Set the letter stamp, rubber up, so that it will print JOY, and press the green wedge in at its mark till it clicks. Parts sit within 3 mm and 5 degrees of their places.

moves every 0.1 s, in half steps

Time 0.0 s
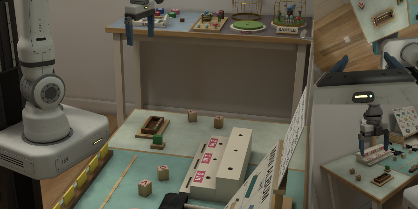C523 R483627687500600499444499417110e410548633

R500500500500500500460
R510506494500500500460
R525514483500500500460
R549528468500498500460
R568540454500496500460
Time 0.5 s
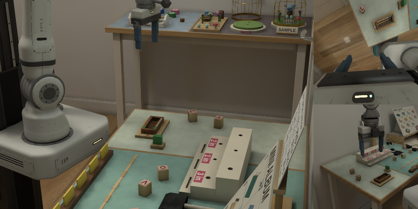C523 R490631682499600500445499417082e413548635

R581548448500496500464
R586550445499496498500
R585550443499494498500
R585550443499494498500
R586550445499494498500
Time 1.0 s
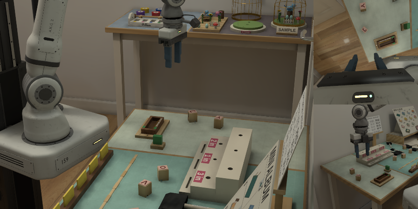C523 R512645667499600500449499414050e429550639

R586550445499494498500
R586550445
R586548445500496500500
R584550446502494499500
R582556447501494497500
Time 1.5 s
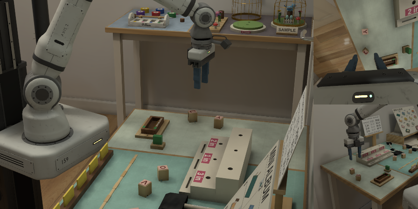C523 R534658653499600501453500412050e451558639

R574566451499496498500
R562578460
R543578474499498498500
R522564485
R507540496
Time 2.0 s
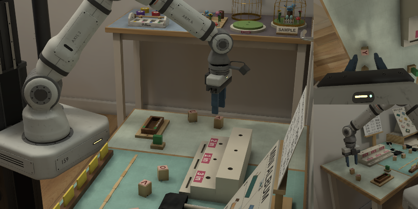C523 R546676645500600500455500411050e468568637

hold
hold
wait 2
R500500500
hold
hold
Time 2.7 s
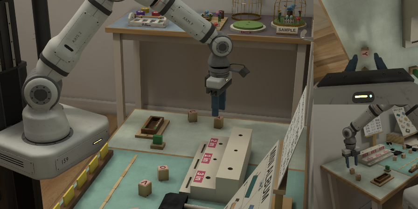C523 R546677645500600500455500411050e469569637

R501516502500500500492
R502532503500498500500
R502542503
R499538503
R500522500
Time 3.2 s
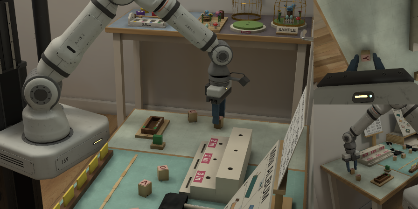C523 R547686646500600500456500410042e472571638

R500508500
hold
R500500500500500500472
hold
hold
hold
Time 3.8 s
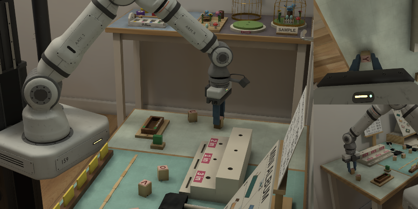C523 R547686646500600500456500410028e473572638

hold
hold
hold
hold
R496480500
R491458500500496500500
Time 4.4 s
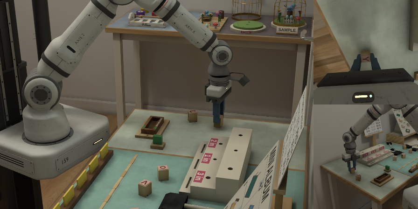C523 R546683646500600500456500410027e472571638

R473438501500476500500
R454432501500454500500
R436446500500432500500
R425468501498418501500
R420486501498412501500
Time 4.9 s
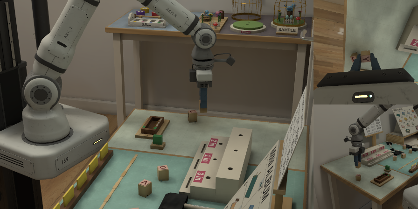C523 R532671646500600500509500400027e457561637

R418494501498412501500
R416498502500412500500
R416500502500410500500
R418500501498410501500
R418502501498412501500
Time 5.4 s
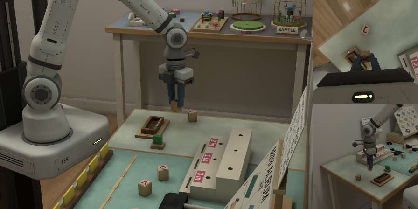C523 R510671646501600500579500438027e440553636

R413508501498422501500
R415516500500434500500
R436526501501460502500
R463530500
R484522500
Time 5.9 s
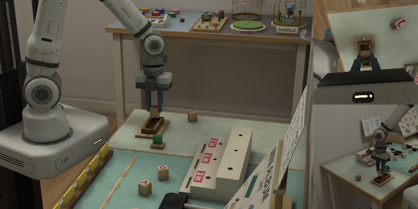C523 R493676646500600500596500473027e430550635

R496508500500500500500
R500500500
hold
hold
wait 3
R499500503
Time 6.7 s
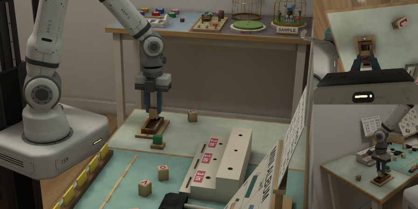C523 R493677646500600500596500473027e430550635

R501504506
R502506508
R503506510
R503504510
R503504510
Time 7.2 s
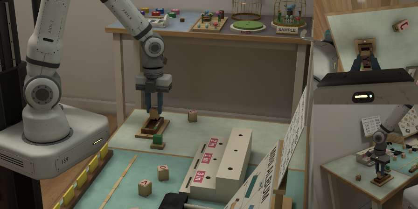C523 R494678648500600500596500473027e432551636

R502506508
R501508506
R500510504
R501512502
R501512502
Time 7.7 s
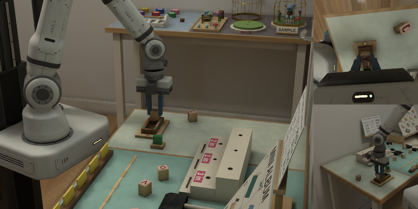C523 R494681650500600500596500473027e434551637

R501510502
R501508502
R501510502
R499512503
R498510501
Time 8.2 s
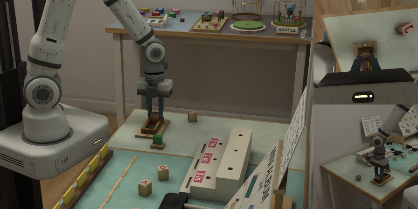C523 R494683650500600500596500473027e437552638

R500512500
R500500500
hold
hold
hold
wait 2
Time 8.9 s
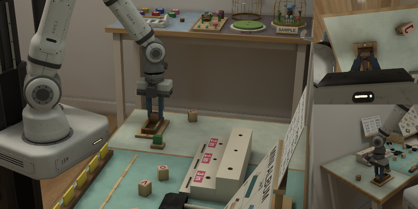C523 R494683650500600500596500473027e437552638

R500500500500502500515
hold
hold
hold
hold
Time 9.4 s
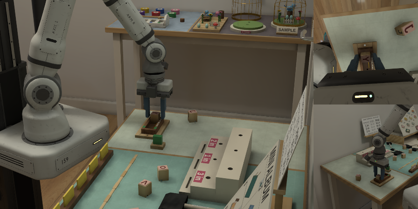C523 R494683650500600500596500473042e437552638

hold
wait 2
R501482493500500500508
R500464479500502500500
R501458449500516500500
R506466421500534500500
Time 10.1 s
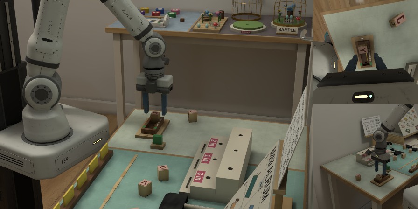C523 R495676643500600501594500465050e432551635

R506480409500558500500
R504492413498578501500
R504498417498588501500
R505500419500590500500
R505502419500590500500
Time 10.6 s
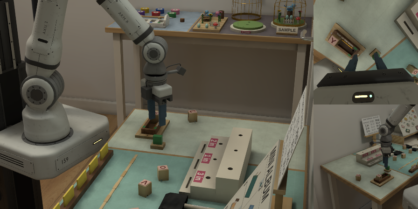C523 R496675620500600501546501411050e430550629

R505502419498590501500
R505500419498588501500
R503500420500588500500
R503500420500588500500
R505500419498588501500
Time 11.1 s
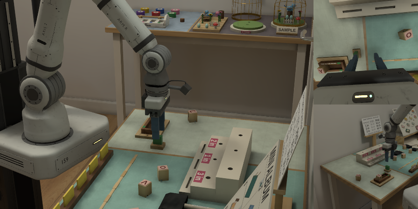C523 R497675599500600501467501406050e434552622

R505498419498588501500
R503500420500590500500
R503500420500590500500
R505500419500586500500
R505504412498580501500
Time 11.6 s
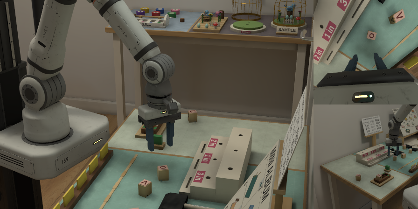C523 R499675578500600501409500459050e438554614

R504508410498568501500
R503514427500542500500
R503518452499516498500
R501512477
R501504493
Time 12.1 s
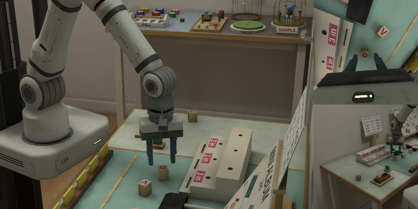C523 R499678564500600500401500484050e443558605

hold
hold
hold
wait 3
R502514503500500500492
R505530509
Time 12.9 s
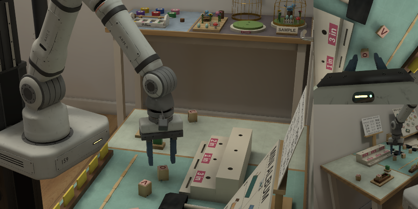C523 R499679564500600500401500483050e444558605

R506538506
R502536503
R500522500
hold
R500500500
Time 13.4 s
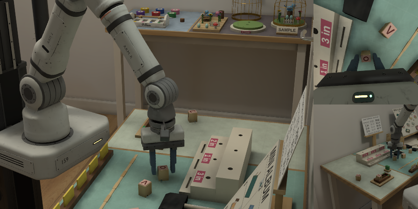C523 R500686565500600500401500483042e447561603

R498500501500500500472
hold
hold
hold
hold
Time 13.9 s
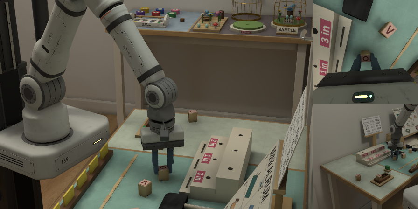C523 R500686565500600500401500483027e447561603

hold
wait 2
R501480502
R499458507500496500500
R498436529500478500500
R495430551500458500500
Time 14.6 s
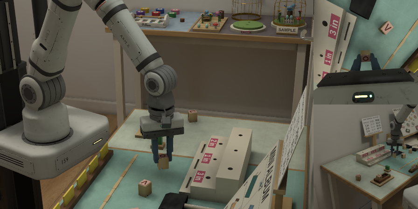C523 R500676569500600500404500473027e443558607

R494446566500436500500
R492470571500418500500
R492488576501412502500
R491494578501410502500
R493498577500410500500
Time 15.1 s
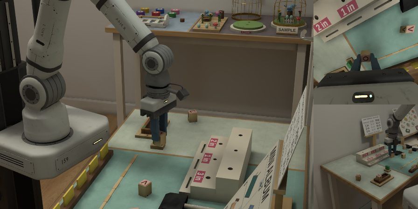C523 R498670588500600500449500414027e434552618

R493500577500410500500
R493500577500412500500
R490500577500412500500
R490500577500410500500
R491500578500410500500
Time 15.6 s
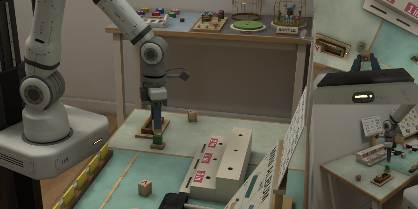C523 R495671609500600499528499404027e429550626

R493500577503410501500
R492498576503412501500
R492500576500412500500
R492502580500414500500
R494510586500424500500
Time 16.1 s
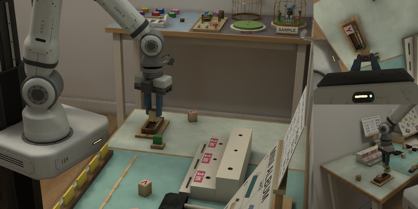C523 R493671630500600499589500454027e425549631

R492522587502442499500
R493532568502466499500
R498532540
R501522518
hold
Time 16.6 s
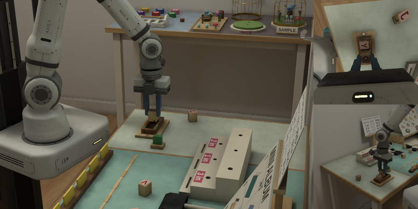C523 R492677642500600500596500474027e430550634

hold
hold
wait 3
R501502502
R500506504
R500508504
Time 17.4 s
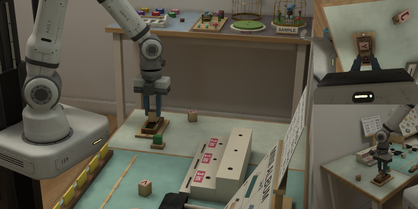C523 R492678643500600500596500473027e430550635

R500510504
R500510504
R499510503
R501510502
R501512502
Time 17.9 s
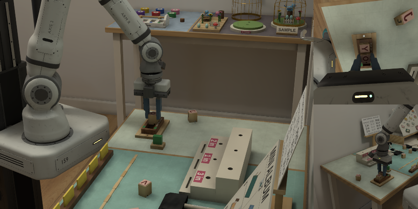C523 R492681644500600500596500473027e433551635

R501512502
R501510502
R501510502
R501510502
R500500500
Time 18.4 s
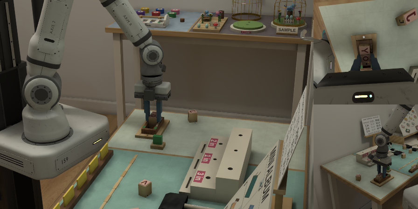C523 R493683644500600500596500473027e435552636

hold
hold
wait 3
R500500500500500500515
hold
hold
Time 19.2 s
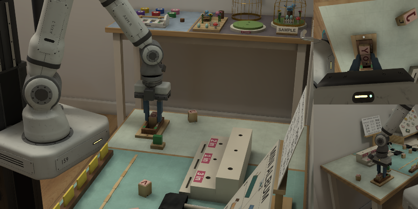C523 R493683644500600500596500473036e435552636

hold
hold
hold
R505482504500500500508
R516466507
R542460518500488500500
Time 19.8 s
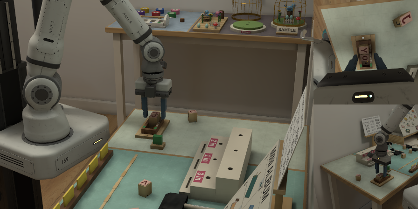C523 R494680645501600500596500473050e433551635

R567466529500474500500
R586480539500462500500
R592492540500454500500
R593502539500452500500
R588508538500456500500
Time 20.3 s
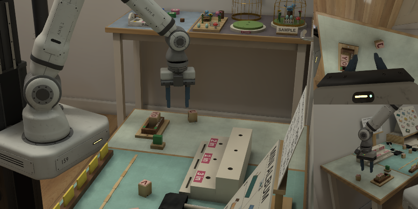C523 R516675654500600500600500507050e446556640

R564514528500472500500
R540518519500488500500
R520512507
R506504503501500497500
hold
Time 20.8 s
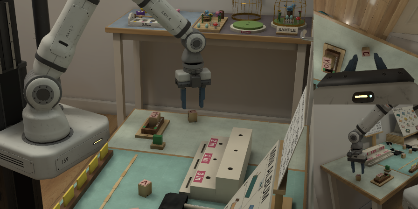C523 R526678658500600500598500521050e456561642

hold
hold
hold
hold
R503514501500500500492
R505530502500502500500
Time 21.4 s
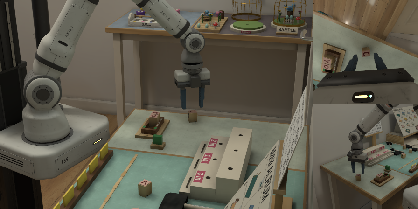C523 R526679659500600500598500520048e456561642

R505540502
R503536501
R500522500
hold
hold
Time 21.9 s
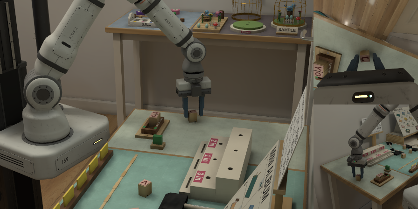C523 R526686659500600500598500520042e460564643

R500498500500500500472
R500500500
hold
hold
hold
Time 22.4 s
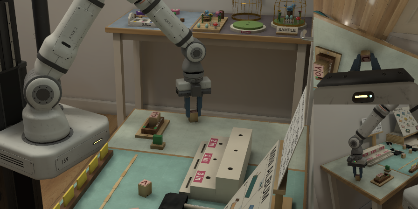C523 R526686659500600500598500520027e460564643

hold
hold
hold
R497480499
R493458495500502500500
R475436484500510500500
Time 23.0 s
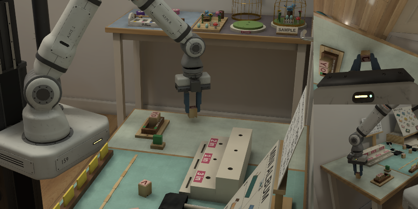C523 R525680658500600500598500518027e458562643

R456430472500520500500
R434444457500528500500
R419468447501536502500
R413488444499538503500
R410498443499538503500
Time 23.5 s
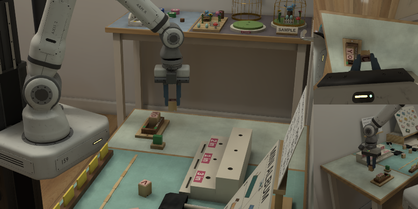C523 R506670646500600500599500489027e438552636

R411510445498534501500
R418520448500526500500
R442530466500514500500
R469534485
R489524497
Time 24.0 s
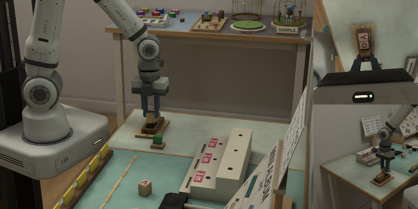C523 R491677636500600500596500473027e427550633

hold
hold
R500500500
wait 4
R501502502
R502506503
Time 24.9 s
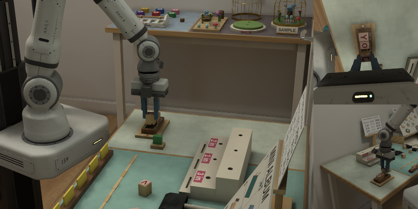C523 R491678636500600500596500474027e428550633

R501508506
R501508506
R500510504
R501512502
R501512502
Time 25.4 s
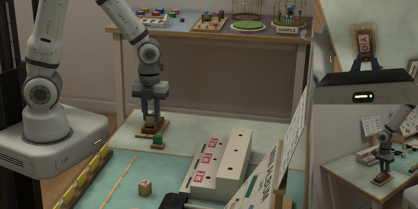C523 R491680638500600500596500474027e431550633

R499510503
R499510503
R501510502
R501510502
R501510502
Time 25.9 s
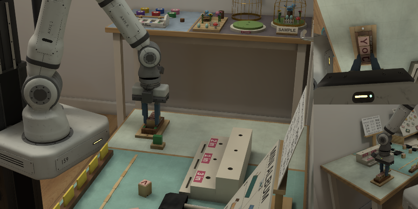C523 R491683638500600500596500474027e434551634

R500510500
R500500500
hold
hold
hold
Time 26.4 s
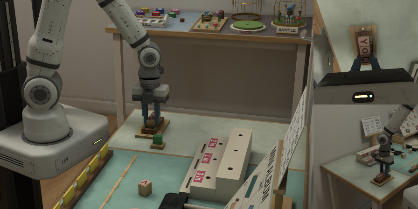C523 R491683638500600500596500474027e434551634

hold
hold
R500500500500500500515
hold
hold
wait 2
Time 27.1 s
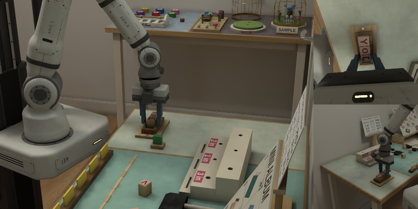C523 R491683638500600500596500474042e434551634

hold
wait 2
R501480493500500500508
R503462480
R508458449
R514468419
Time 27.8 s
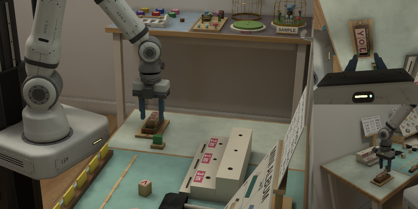C523 R492676631500600501596500474050e429550632

R516482399498502501500
R514496398
R513510417
R510516444
R505510472
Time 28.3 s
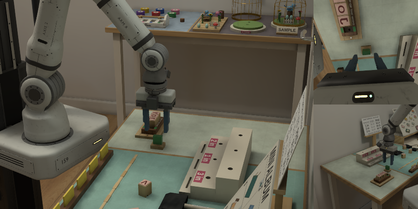C523 R496677611500600500596500473050e433551626

hold
hold
hold
hold
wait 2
R503514501500500500492
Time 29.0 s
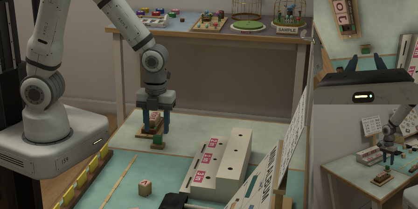C523 R496677610500600500596500473050e433551625

R504526502
R504532502
R501528502
R500516500
hold
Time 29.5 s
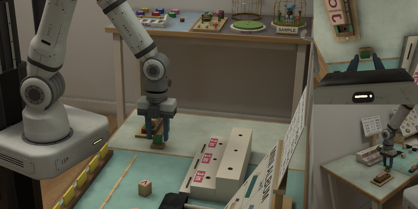C523 R496683610500600500596500473042e439553624

R500500500
R500500500500500500472
hold
hold
hold
hold
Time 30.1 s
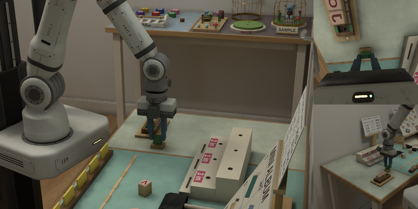C523 R496684610500600500596500473028e439553624

hold
hold
hold
R501478502
R498456508
R491434528
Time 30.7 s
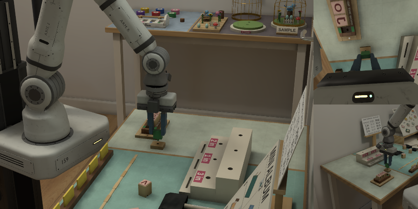C523 R496678612500600500596500473027e435552625

R482430554
R476454580
R472488592
R478516575
R487528546
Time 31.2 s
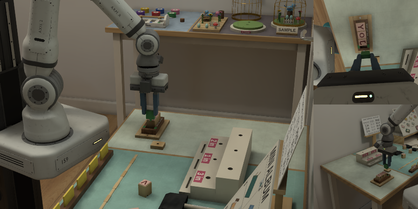C523 R490672631500600499596500473027e422549631

R494522522
hold
hold
hold
R502502499
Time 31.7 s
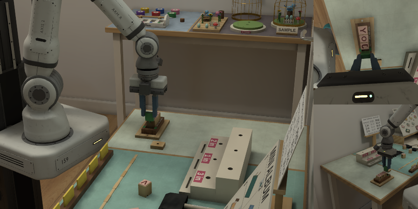C523 R490674632500600500596500473027e424549632

hold
R500500500
hold
hold
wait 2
R500504500502498499500
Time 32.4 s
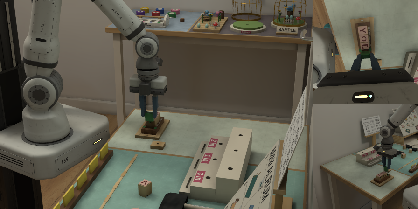C523 R490674632500600500596500473027e424549632

R500510500
R498512501500498500500
R498510501
R498510501
R501510502
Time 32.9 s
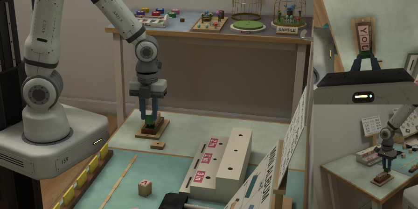C523 R489677632500600500597500474027e426549632

R501512502
R498512501
R498510501
R500510500
R500510500
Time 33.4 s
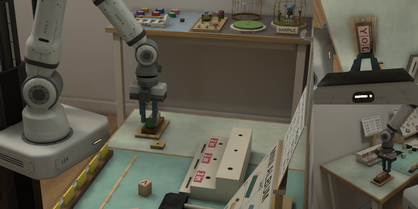C523 R489680633500600500597500474027e429550632

R500510500
R500510500
R500512500
R500512500
R500512500
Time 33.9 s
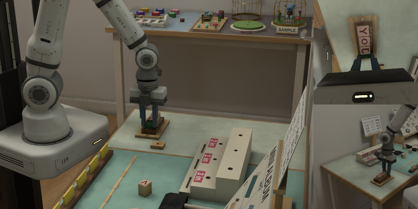C523 R489683633500600500597500474027e432551632

R500510500
R500510500
R500500500
hold
hold
hold
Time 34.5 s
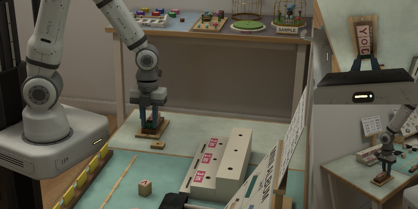C523 R489683633500600500597500474027e433551632

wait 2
R500508500
R500514500
R500520500
R500526500
hold
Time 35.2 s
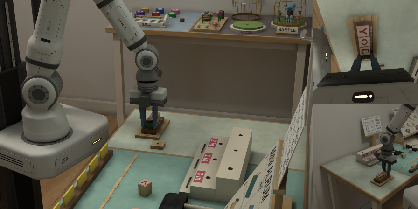C523 R489684633500600500597500474027e434551632

hold
R500512500
R500502500
R498500501
hold
hold
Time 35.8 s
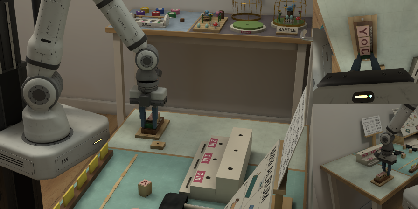C523 R489684633500600500597500474027e433551632

R500500500
R500500500500500500519
hold
hold
hold
R500496500
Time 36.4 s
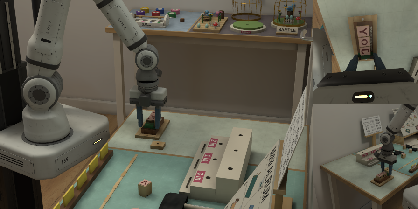C523 R489684633500600500597500474046e433551632

R500478500
R500454500
R500426500
R500408500
R500416500
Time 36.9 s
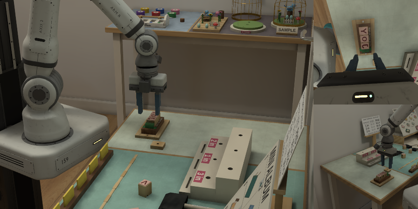C523 R489669633500600500597500474046e420548632

R500440500
R500470500
R500490500
hold
hold
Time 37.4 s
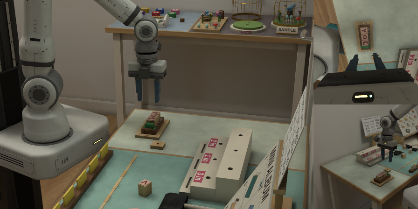C523 R489661633500600500597500474046e414548632

hold
hold
hold
hold
hold
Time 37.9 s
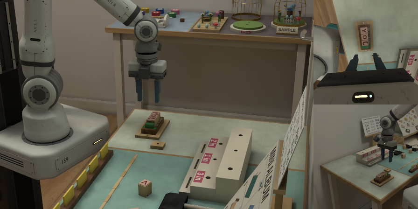C523 R489661633500600500597500474046e414548632

hold
hold
hold
hold
hold
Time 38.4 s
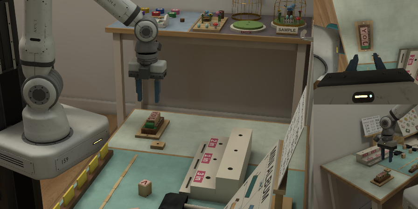C523 R489661633500600500597500474046e414548632

done
